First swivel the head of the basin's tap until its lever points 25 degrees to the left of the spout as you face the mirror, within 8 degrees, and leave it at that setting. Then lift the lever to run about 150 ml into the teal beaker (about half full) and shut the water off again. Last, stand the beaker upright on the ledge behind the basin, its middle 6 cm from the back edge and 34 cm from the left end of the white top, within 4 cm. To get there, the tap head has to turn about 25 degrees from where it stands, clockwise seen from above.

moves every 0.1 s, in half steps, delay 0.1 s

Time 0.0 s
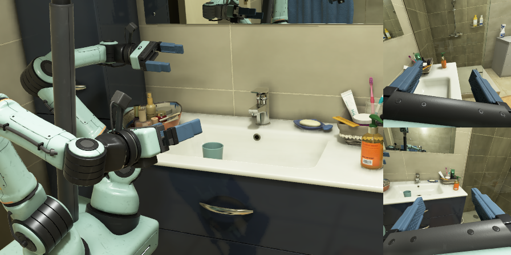C520 R488588497564507576575476439094e388569491 L481586643592507462462531413094e390582600

hold
L502500501
L507498506500498500500
L516498515498494499500
L528494527496490499500e506496514
L541494537494484498500e508496521
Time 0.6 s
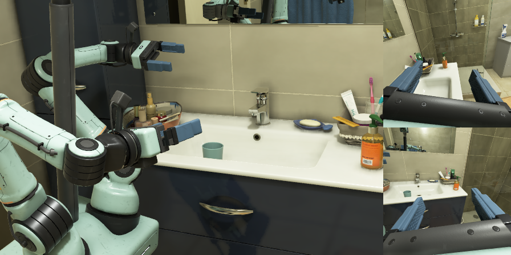C520 R488588497564507576575476439094e388569491 L482585645593507464464531412094e391582600

L552492549492480498500e513496527
L564492558490476497500e520492531
L572490569488472499500e525492536
L579490577486468498500e528490539
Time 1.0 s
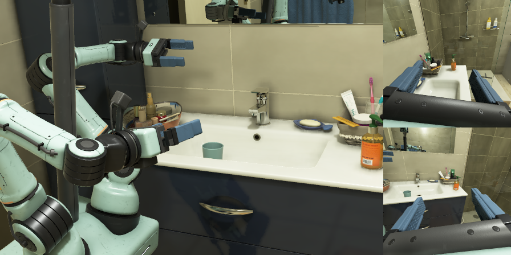C520 R488588497565507576575476439094e388569491 L491584653597504475475527407094e393581604

L586492584484464499500e532490541
L591498587482460499500e537490544
L594502590479456500500e541490543
L594508590479454502500e547490545
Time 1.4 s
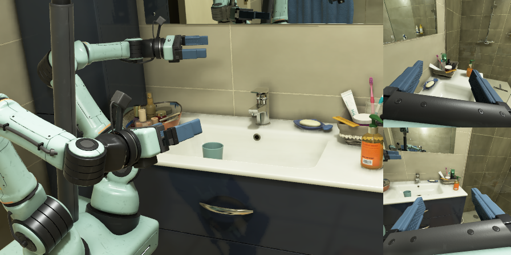C520 R488588497564507576575476439094e388569491 L508583669600502499498516401094e400579614

L595514588476452505500e552490544
L590522585473452507500e556490543
L586530575472450509500e559490542
L579538565472450511500e560492538
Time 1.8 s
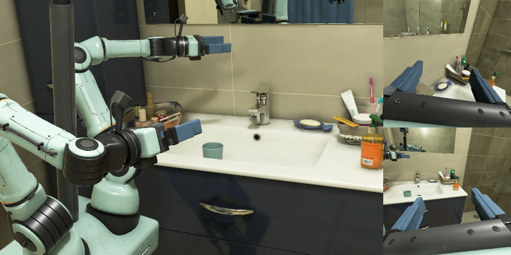C520 R488588497564507576575476439094e388569491 L523585682597507522522503402094e407577620

L572546552471450512500
L563554539471450514500
L553558526472452517500e566494523
L543560510473454521500e568492516
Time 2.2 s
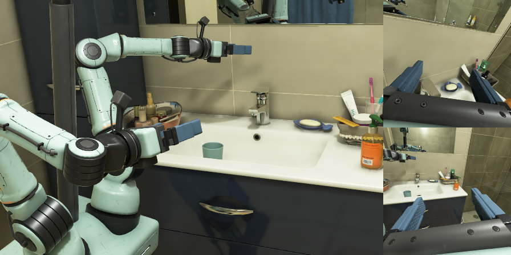C520 R488588497565507576575476439094e388569491 L535594691586520547549490414094e418576627

L534562497475456522500e568490509
L525560484477458522500e564494510
L516558475479460523500e561496505
L507554469482464526500e556496502
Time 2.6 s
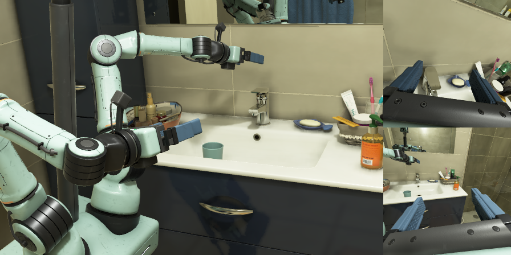C520 R488588497565507576575476439094e388569491 L541605690565540564574486434094e432575629

L499548460484468525500e552496499
L495542459487470523500e547496497
L491536458488474521500e541498495
L489530459490478520500e537498496
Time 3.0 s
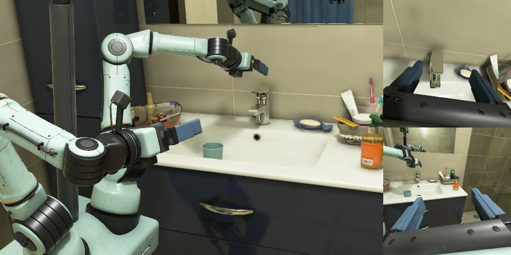C520 R488588497565507576575476439094e388569491 L541613683546554570586492449094e440574629

L488524463493482517500e529498494
L488518469494486513500e524498495
L493514475497488512500e520500495
L494508484498492508500
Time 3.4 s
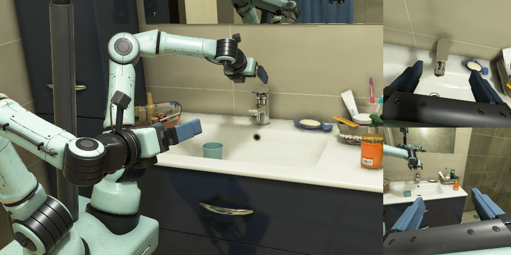C520 R488588497564507576575476439094e388569491 L539617678535560572590498457094e444574628

hold
hold
hold
L502510513496500501470
L507522531490502499500
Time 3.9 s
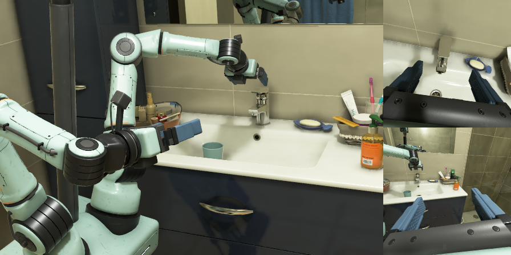C520 R488588497564507576575476439094e388569491 L539617676532561572592500460094e446574628

L513538556484502497500
L519550572480502496500
L521558579480502498500
L524560576482502499500
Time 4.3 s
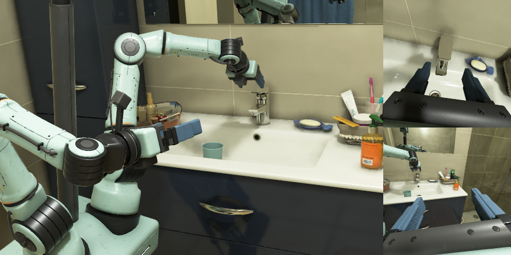C520 R488588497564507576575476439094e388569491 L540623684533566567591496459064e449575628

L524558567488502499500e556514502
L525554557
L522546546499502498500
L519538535
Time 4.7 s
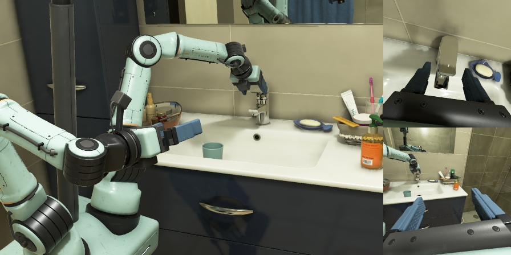C520 R488588497565507576575476439094e388569491 L545634697534572561591492459064e460578629

L513524520
hold
hold
L498500499500500500460
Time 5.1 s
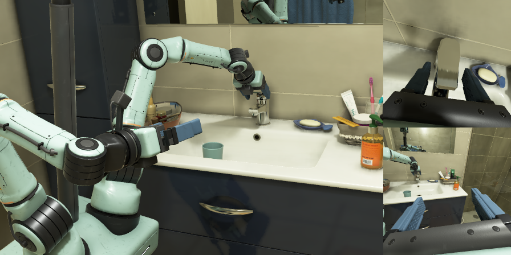C520 R488588497565507576575476439094e388569491 L547638701535571561591491458064e461580632

L499500502500500500460
L499500502500500500460
L502500501500500500460
hold
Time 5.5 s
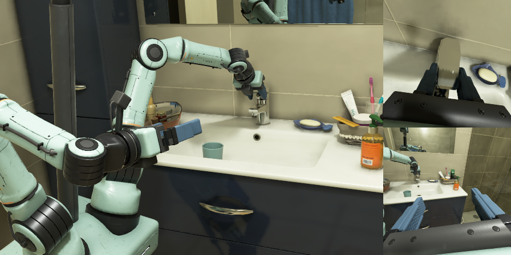C520 R488588497564507576575476439094e388569491 L547638701535572561591491459041e461580632

hold
L499500502500506500500
L497502503500512500500
L493502504500522500500
L492502506500530500500
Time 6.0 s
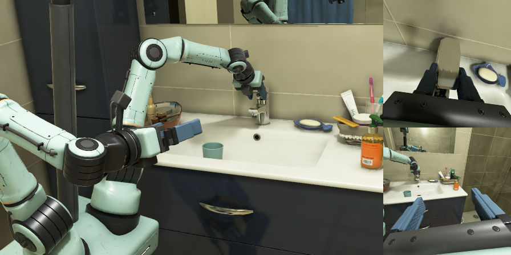C520 R488588497564507576575476439094e388569491 L547638701536572560590492456041e460580633

L490502507500536500500
L489502509498538499500
L491500510498538499500
L491500510498536499500
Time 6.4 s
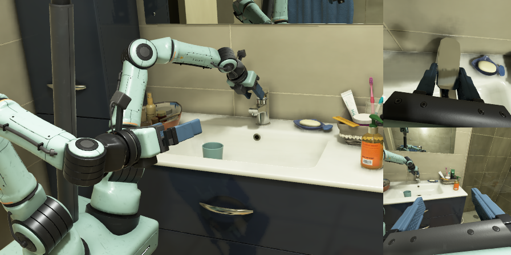C520 R488588497564507576575476439094e388569491 L545638702546572552580492440041e452581638

L493500508500530500500
L498500508500522500500
L501498504497512503500
L503494503492504506500
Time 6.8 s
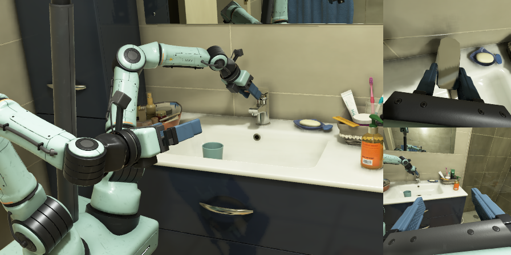C520 R488588497564507576575476439094e388569491 L543638703555572542567492426041e443587647

L503490503486500513500
L504488501483500516500
L503488503485500516500
L504492501488500513500
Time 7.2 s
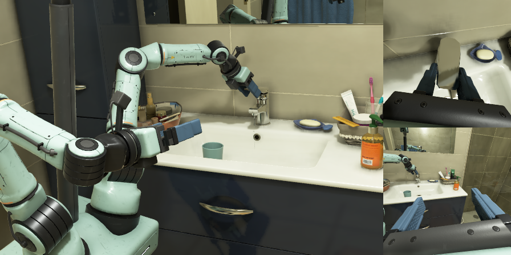C520 R488588497564507576575476439094e388569491 L543636703549579535567492426041e447591650

hold
L504498501497500503500
hold
hold
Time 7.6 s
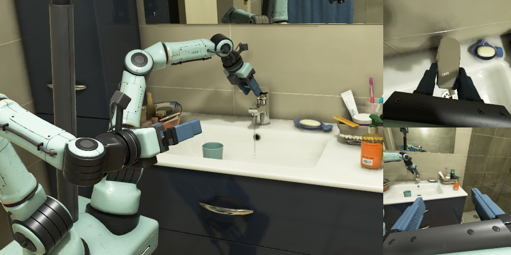C520 R488588497564507576575476439094e388569491 L543635703546583532567491426041e449592651

hold
L504500501500500500534
hold
hold
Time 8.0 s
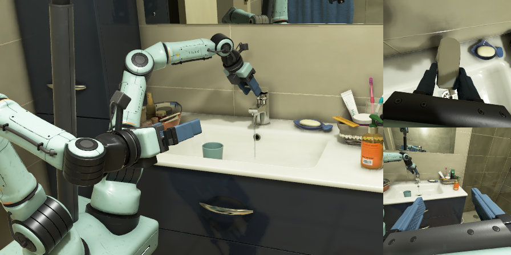C520 R488588497564507576575476439094e388569491 L543635703545583532567491426061e450593651

hold
L496498499500500500519
L490484493500496500500
L479468486500492500500e485468473
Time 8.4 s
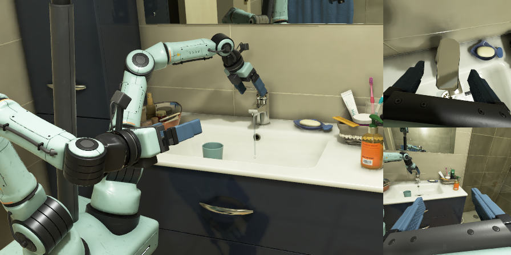C520 R488588497564507576575476439094e388569491 L543635703545583532567491426094e450592651

L458460467502482501500e467444451
L439470447504474501500
L429508429505470504500
L429546421507470504500
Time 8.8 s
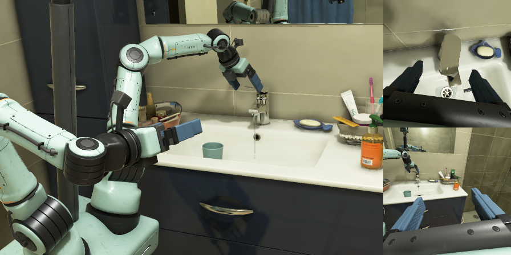C520 R488588497564507576575476439094e388569491 L537630699542583536573492432094e445585644

L430574419507472504500
L430580417507472504500
L430580417507472504500
L430578417507470506500
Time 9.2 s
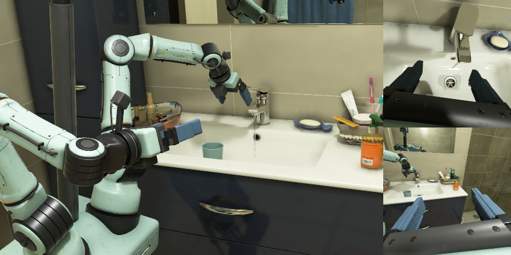C520 R488588497564507576575476439094e388569491 L525639685533582547584497446094e437575631

L430580417505470506500e491482460
L430580419505470506500e496488470
L432578420505472504500
L435570425507474504500
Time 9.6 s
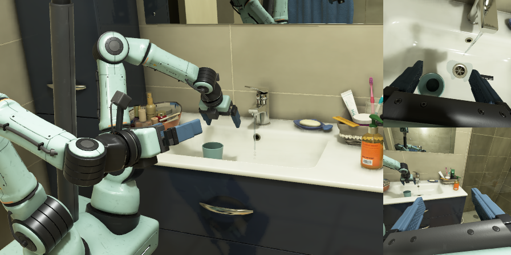C520 R488588497565507576575476439094e388569491 L511655669521580556593502463094e435571622

L447556439505478504500
L463542456503484503500
L480524475
L491512489500496500500
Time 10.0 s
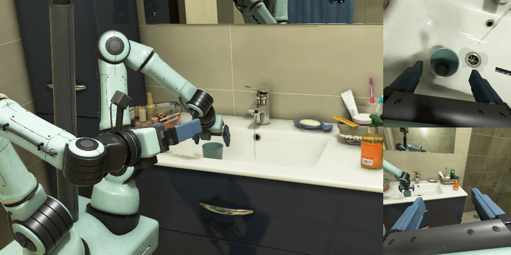C520 R488588497564507576575476439094e388569491 L503664659512579561597504475094e438570620

L499502498500498500500
hold
hold
hold
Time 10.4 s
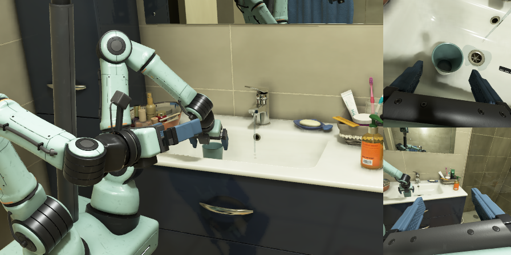C520 R488588497564507576575476439094e388569491 L502665658511579561597505476094e438570620

hold
hold
hold
L500510508496500501500
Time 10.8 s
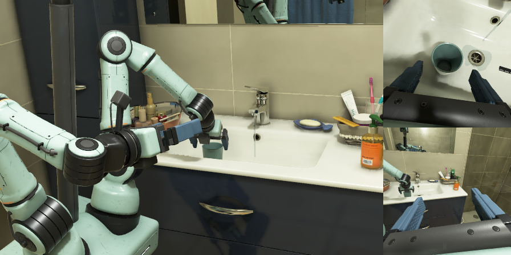C520 R488588497564507576575476439094e388569491 L502665658511579561597505476094e438570620

L499520516492500500500
L501542532492500500500
L505556541494500500500
L507562546
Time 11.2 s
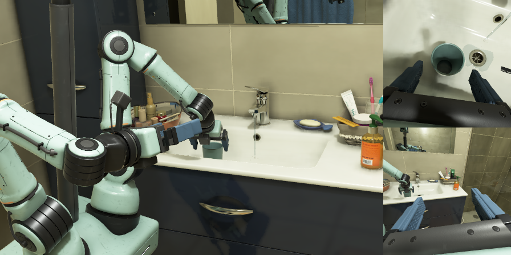C520 R488588497564507576575476439094e388569491 L502669661511581558597504476094e444570619

L509556542
L505546533
L503536524
L502522513
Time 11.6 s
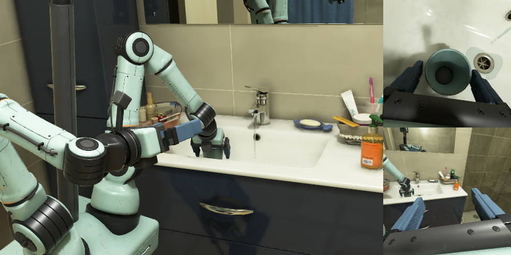C520 R488588497565507576575476439094e388569491 L503679668511582557597504476094e456571618

L502510507
hold
L500498500500500500492
hold
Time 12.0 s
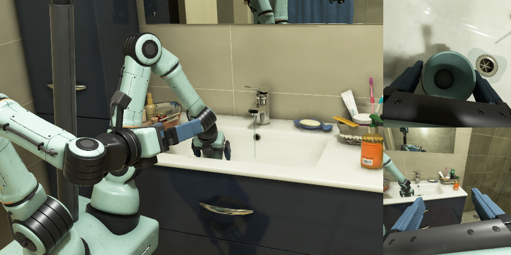C520 R488588497564507576575476439094e388569491 L504681670511581557597504476094e458572618

L500500500500500500492
hold
L500500500500500500492
hold
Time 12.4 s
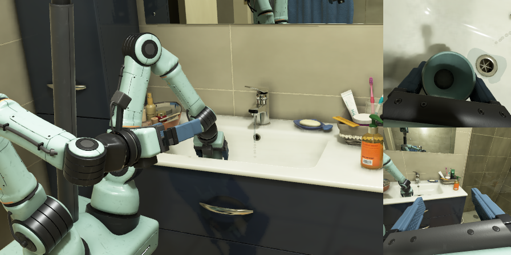C520 R488588497564507576575476439094e388569491 L504681670511581557597504476076e458572618

hold
L500500500
L500500500500500500492
hold
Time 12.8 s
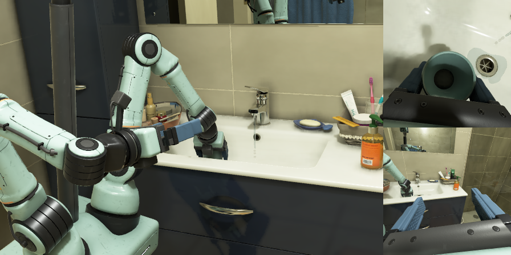C520 R488588497564507576575476439094e388569491 L504681670511581557597504476076e458572618

hold
L512484495501502498500
L527468493501504498500
L555458504501508496500
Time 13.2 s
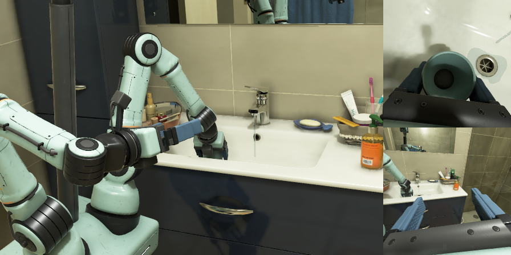C520 R488588497564507576575476439094e388569491 L504680669511581557597503476076e456571618

L576460518503510497500
L595470532503512497500
L603476539503512497500
L604478543503512497500
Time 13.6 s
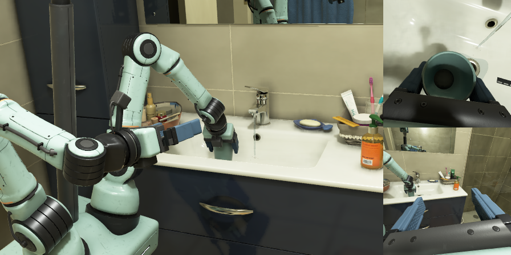C520 R488588497564507576575476439094e388569491 L518673672516581557595502470076e462573617

L602478544504512495500
L589480551504510495500
L575484555503508497500
L555488556
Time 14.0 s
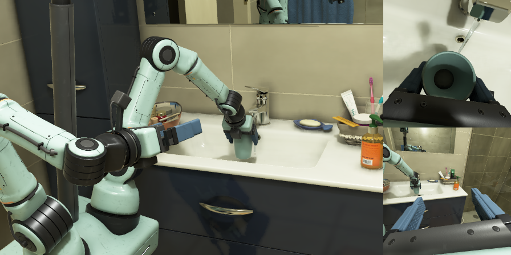C520 R488588497565507576575476439094e388569491 L535670680522579557593500464076e475577615

L538492549
L520496531
hold
L503498503
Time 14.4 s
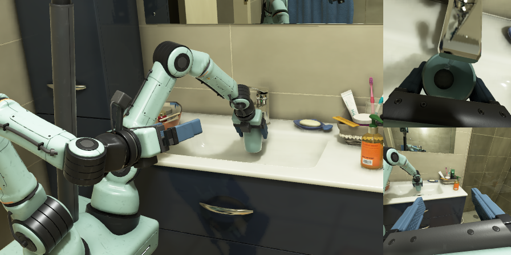C520 R488588497565507576575476439094e388569491 L541669688522579557593501463076e480580615

hold
hold
hold
hold
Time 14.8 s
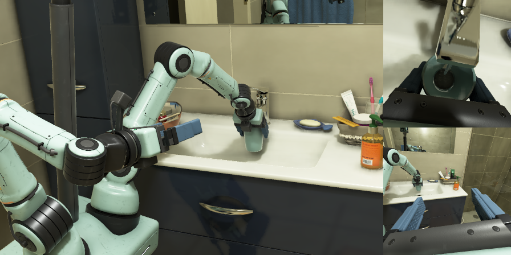C520 R488588497564507576575476439094e388569491 L541669688523579557593500463076e480580615

hold
hold
hold
hold
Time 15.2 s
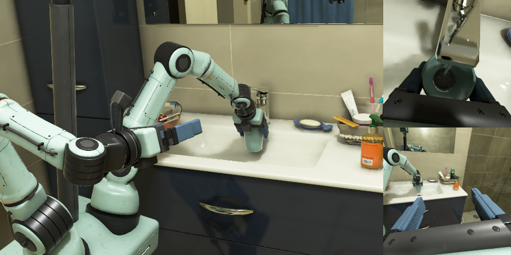C520 R488588497564507576575476439094e388569491 L541669688523579557593500463076e480580615

hold
hold
hold
hold
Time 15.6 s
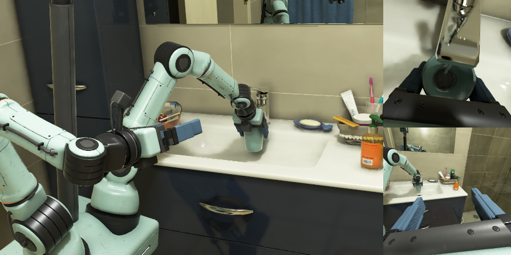C520 R488588497564507576575476439094e388569491 L541669688523579557593500463076e480580615

hold
hold
hold
hold
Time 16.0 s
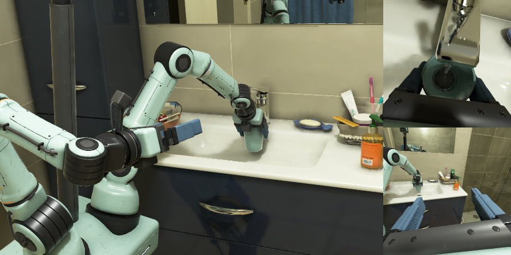C520 R488588497564507576575476439094e388569491 L541669688523579557593500463076e480580615

hold
hold
hold
hold
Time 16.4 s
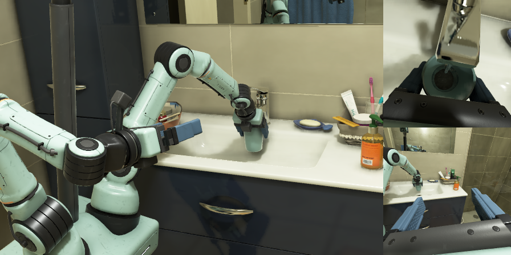C520 R488588497564507576575476439094e388569491 L541669688523579557593500463076e480580615

hold
hold
hold
hold
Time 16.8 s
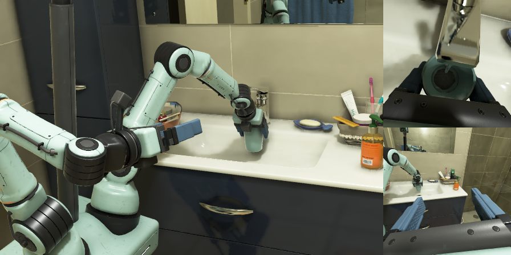C520 R488588497564507576575476439094e388569491 L541669688523579557593500463076e480580615

hold
hold
hold
hold
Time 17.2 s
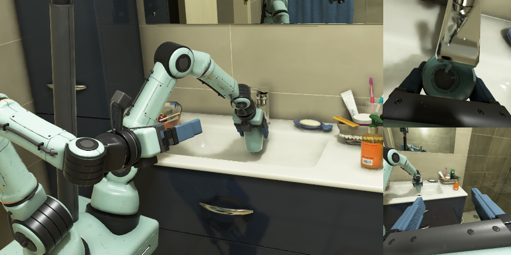C520 R488588497564507576575476439094e388569491 L541669688523579557593500463076e480580615

hold
hold
hold
hold
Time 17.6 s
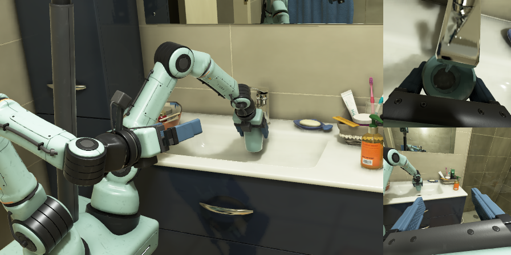C520 R488588497564507576575476439094e388569491 L541669688523579557593500463076e480580615

hold
hold
hold
hold
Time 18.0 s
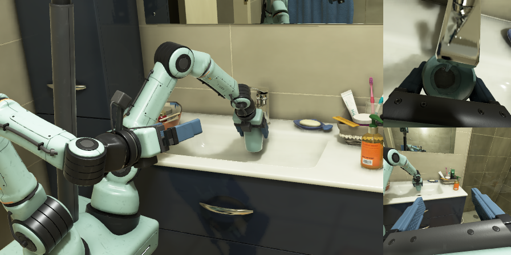C520 R488588497564507576575476439094e388569491 L541669688523579557593500463076e480580615

hold
L489498482
L473500465
L448508451502494501500
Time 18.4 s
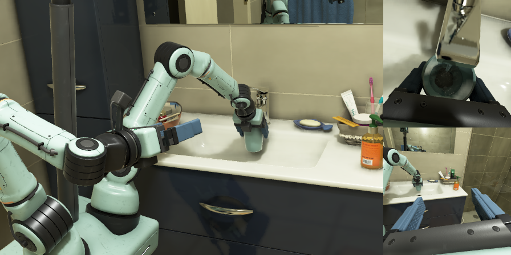C520 R488588497564507576575476439094e388569491 L541669688523579557593501463076e480580615

L427516451501488502500
L415530469503482505500
L415536490504480507500
L434540504504482507500
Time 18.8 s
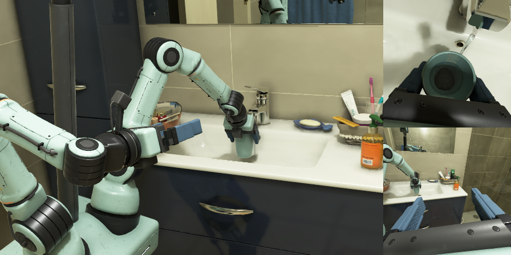C520 R488588497564507576575476439094e388569491 L530672680519578559595502468076e472576615

L459538505503488505500
L483536501
L494532500
L498522499
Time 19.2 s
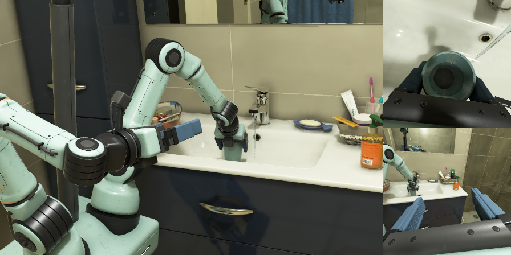C520 R488588497564507576575476439094e388569491 L521679681511578562597505476076e476578614

hold
hold
hold
L500500500500500500518
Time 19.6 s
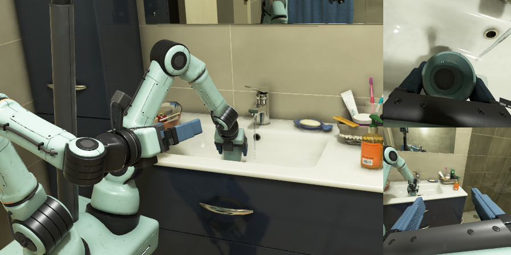C520 R488588497564507576575476439094e388569491 L521682681511578562597505476076e478578614

hold
hold
hold
L501498498
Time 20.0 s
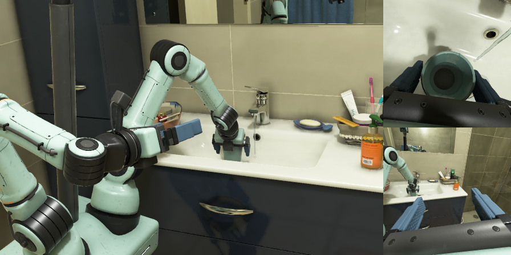C520 R488588497564507576575476439094e388569491 L521681681511578562597505476094e478578614

L498484491
L497462482
L496432472
L498406470501502498500
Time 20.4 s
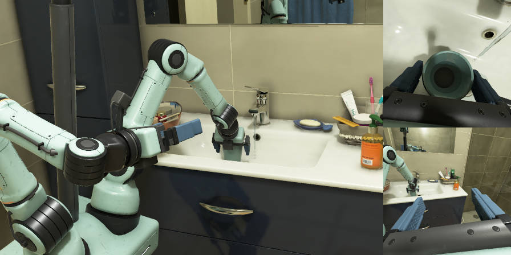C520 R488588497564507576575476439094e388569491 L521678679511578562597505476094e471575615

L508388488503508497500
L519382514508514494460
L527380535510518493460e419492526
L533380545510520493460
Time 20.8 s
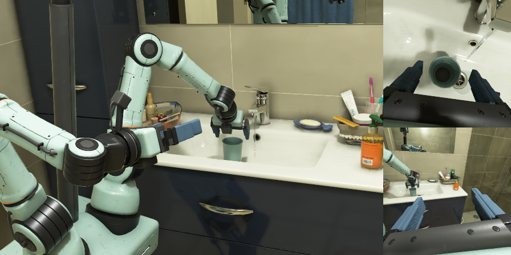C520 R488588497564507576575476439094e388569491 L522661677515576563596504472080e457572619

L533380549510520493460
L533380549511520491460
L537382552511520491500
L540388555509520492500
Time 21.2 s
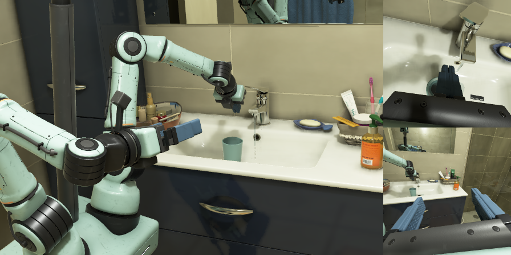C520 R488588497564507576575476439094e388569491 L528641685526572565592502461000e447572622

L549412568506514493500
L553440574505510497500
L549472567
L539496551
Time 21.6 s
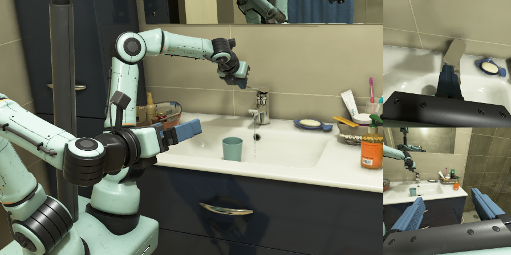C520 R488588497564507576575476439094e388569491 L535624696535568565588500453000e449573624

L523518530
L510532515
L503540505501500498500
L500538500
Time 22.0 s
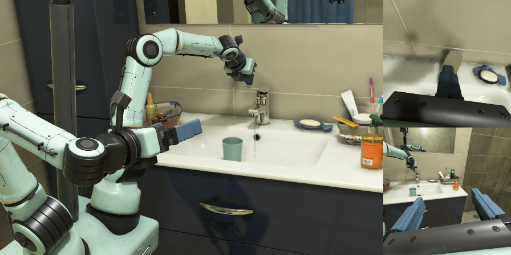C520 R488588497565507576575476439094e388569491 L540626703535567565588500452000e460574622

L500526500
L500514500
hold
hold
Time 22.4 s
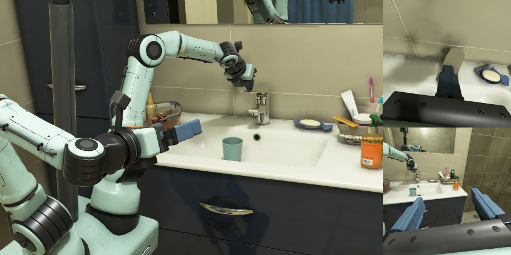C520 R487588496565507576575476439094e388569491 L540629703536566565588500452000e461574621

hold
hold
L493498490
L484490477498498501540
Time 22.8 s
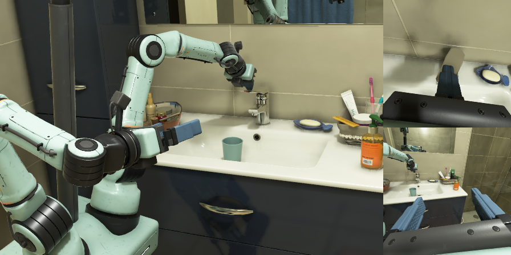C520 R487588496564507576575476439094e388569491 L540629703536566566588500452000e461574621

L468502453499496504540
L453522432499494504540
L447550418501492504540
L448568416501492502539
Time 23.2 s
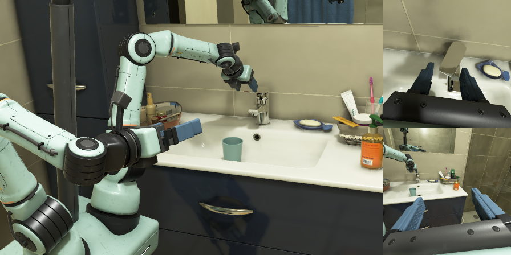C520 R488588497564507576575476439094e388569491 L535631694534567566589501454069e449572623

L451582419501492504500
L452588421501492504500e482496497
L453592426499492504500
L455594426499492502500
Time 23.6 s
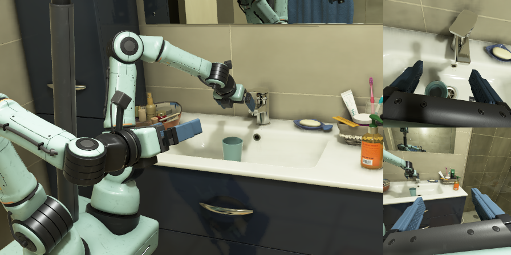C520 R488588497564507576575476439094e388569491 L526645680529567568591504458094e445571622

L456592431499492502500
L458586436
L467570449499496502500
L475552464499496502500
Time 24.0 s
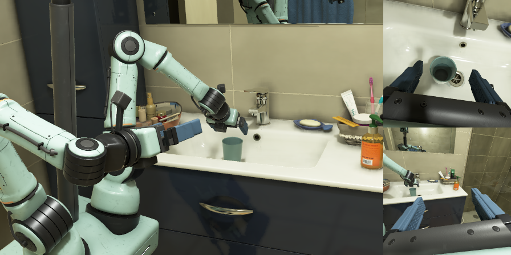C520 R488588497564507576575476439094e388569491 L519659670526567569592504461094e447571621

L487528480
L495512490
L499502498
hold
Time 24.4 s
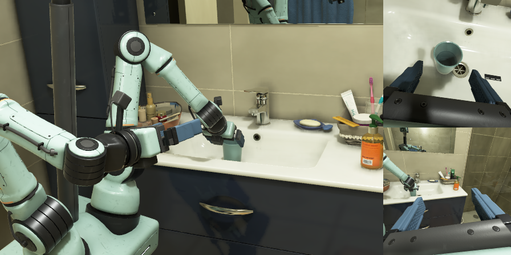C520 R488588497564507576575476439094e388569491 L516665665524567570593505463094e451571620

hold
L504514514
L509528528
L517546549
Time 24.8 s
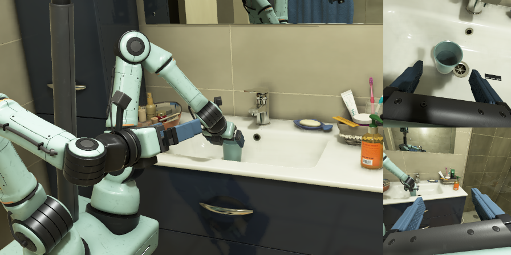C520 R488588497564507576575476439094e388569491 L516666665524568570593505463094e451571620

L521556558
L519560562
L517556555
L514546546
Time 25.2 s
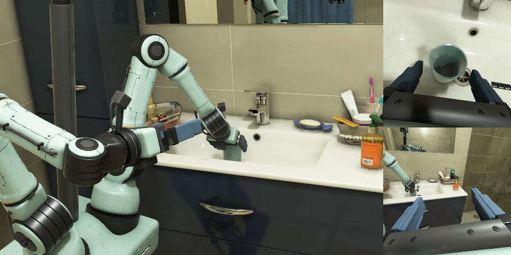C520 R488588497565507576575476439094e388569491 L520676676524568570593505463094e470575615

L513536535
L508522521
L503510511
hold
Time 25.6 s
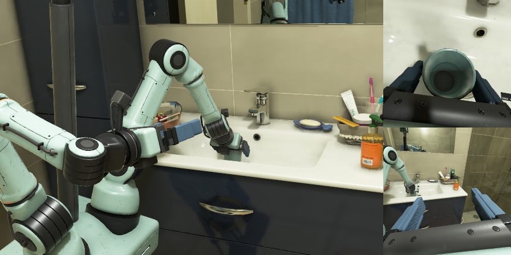C520 R488588497565507576575476439094e388569491 L522682681524568570593505463094e478578614

L500498500500500500492
hold
L500500500500500500492
L500500500500500500492
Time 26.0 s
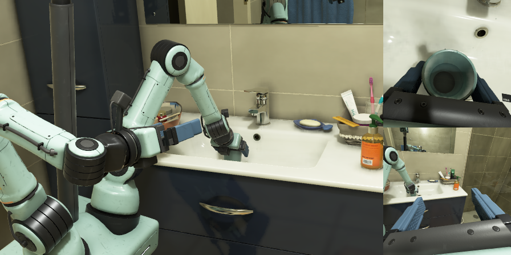C520 R488588497564507576575476439094e388569491 L522682681524568570593505463086e478578614

L500500500500500500492
L500500500500500500492
hold
hold
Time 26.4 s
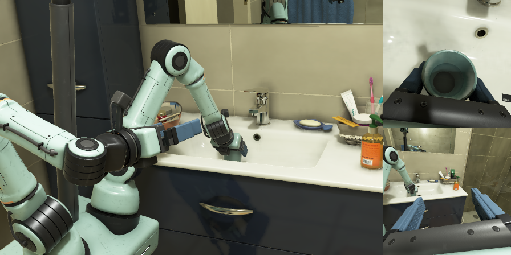C520 R488588497564507576575476439094e388569491 L522682682524568570593505463075e478578614

L500500500500500500492
hold
hold
L498480501
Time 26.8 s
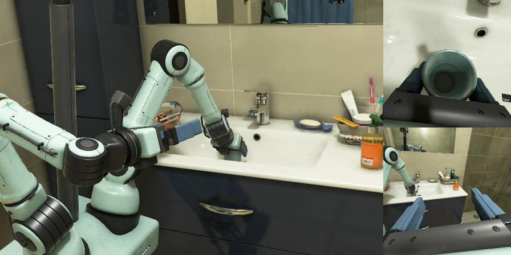C520 R488588497564507576575476439094e388569491 L522682682524568570593505463075e478578614

L495460503
L489428509
L483408514501502498500
L477396529501506498500
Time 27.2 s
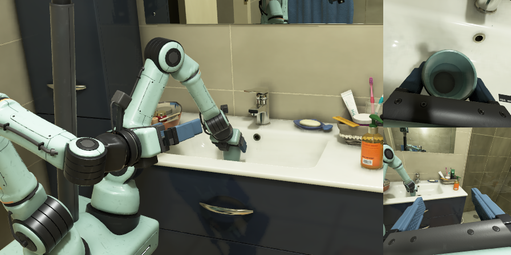C520 R488588497564507576575476439094e388569491 L521676682524568569593505463075e472576615

L473398542499510498500
L470406560499512498500
L472416573499514498500
L481434586499516498500
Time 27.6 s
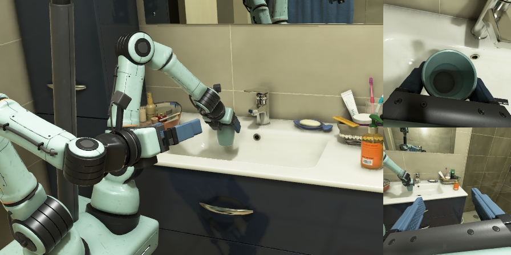C520 R488588497564507576575476439094e388569491 L517659688528568568591503459075e451571620

L490452597499514498500e490508520
L498472599500512500500e515514527
L504484593500510500500e517520542
L507490590501510498500e501530561
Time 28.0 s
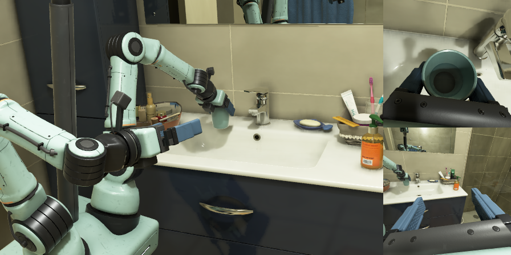C520 R488588497564507576575476439094e388569491 L514650706535569564587501451075e448573624

L508494592501510498500e475544586
L508502594501510498500
L507510583500508500500
L506514564500506500500
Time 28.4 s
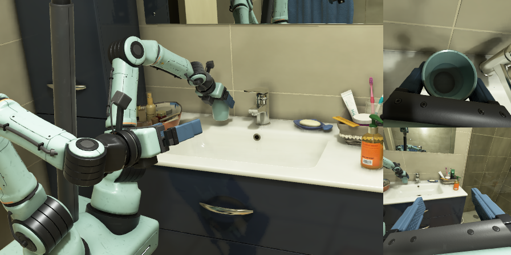C520 R488588497564507576575476439094e388569491 L516649723539568562584500446075e442581640

L505518539
L503522520500502500500
L500526506
L499524502
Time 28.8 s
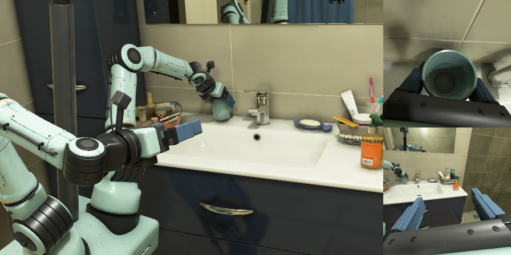C520 R488588497564507576575476439094e388569491 L516652729540568561583500445075e441586646

L501516498
hold
hold
hold
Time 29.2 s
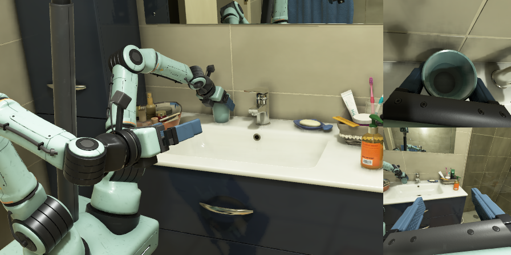C520 R488588497564507576575476439094e388569491 L516655730541568561583500445075e442587646

L501502498500500500519
hold
hold
hold
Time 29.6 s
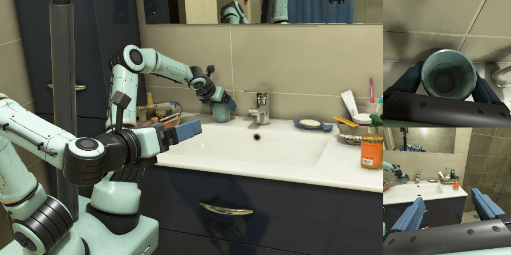C520 R488588497564507576575476439094e388569491 L516655730541568561583500444094e442586646

hold
L495492494
L490482485
L478462469
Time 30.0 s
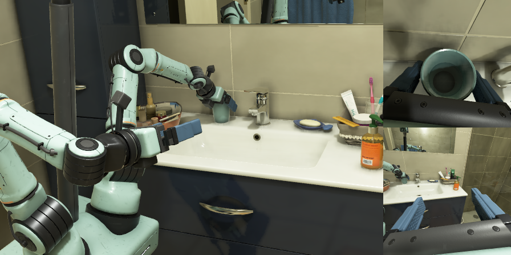C520 R488588497564507576575476439094e388569491 L516655729540568561583500445094e442586645

L468446453
L459432440
L455426433
L455424433
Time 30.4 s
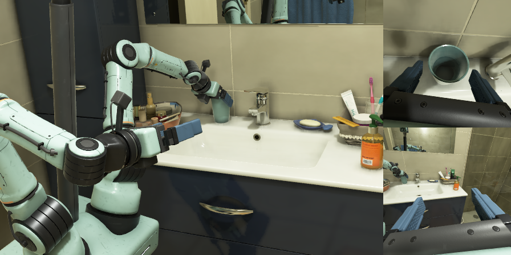C520 R488588497564507576575476439094e388569491 L511647722540568561583500445094e437580638

L458428436
L465440448
L474456461
L484474477
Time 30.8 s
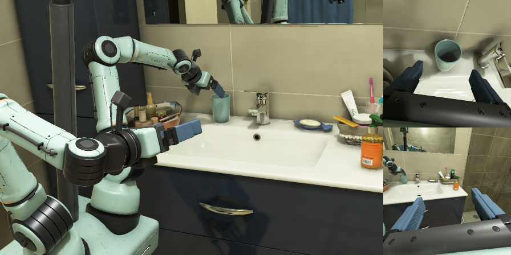C520 R488588497564507576575476439094e388569491 L504635711540568561583500445094e426575628

hold
hold
L500500500
hold
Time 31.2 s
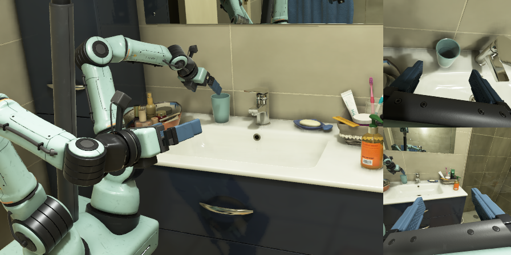C520 R488588497564507576575476439094e388569491 L502632708540568561583500444094e422575626

hold
hold
hold
hold
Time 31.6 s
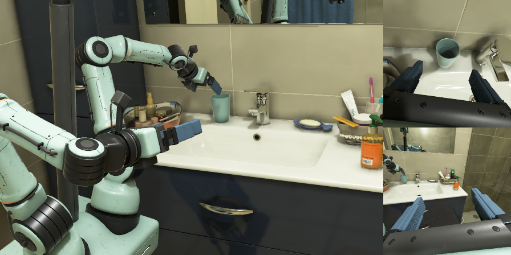C520 R488588497564507576575476439094e388569491 L502631708540568561583500445094e422575626

hold
hold
hold
hold
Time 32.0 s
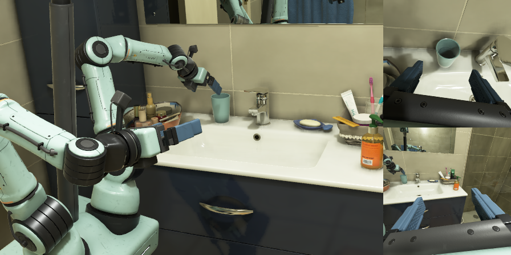C520 R488588497564507576575476439094e388569491 L502631708540568561583500445094e422575626

hold
hold
hold
hold
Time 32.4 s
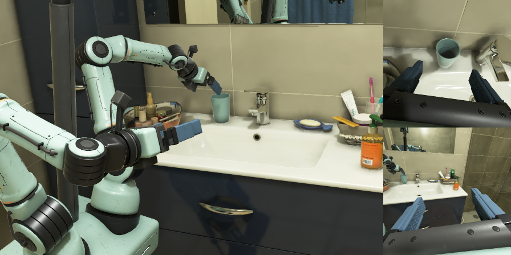C520 R488588497564507576575476439094e388569491 L502631708540568561583500445094e422575626

hold
hold
hold
hold
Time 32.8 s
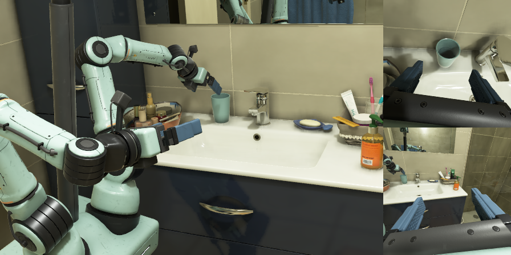C520 R488588497564507576575476439094e388569491 L502631708540568561583500445094e422575626

done
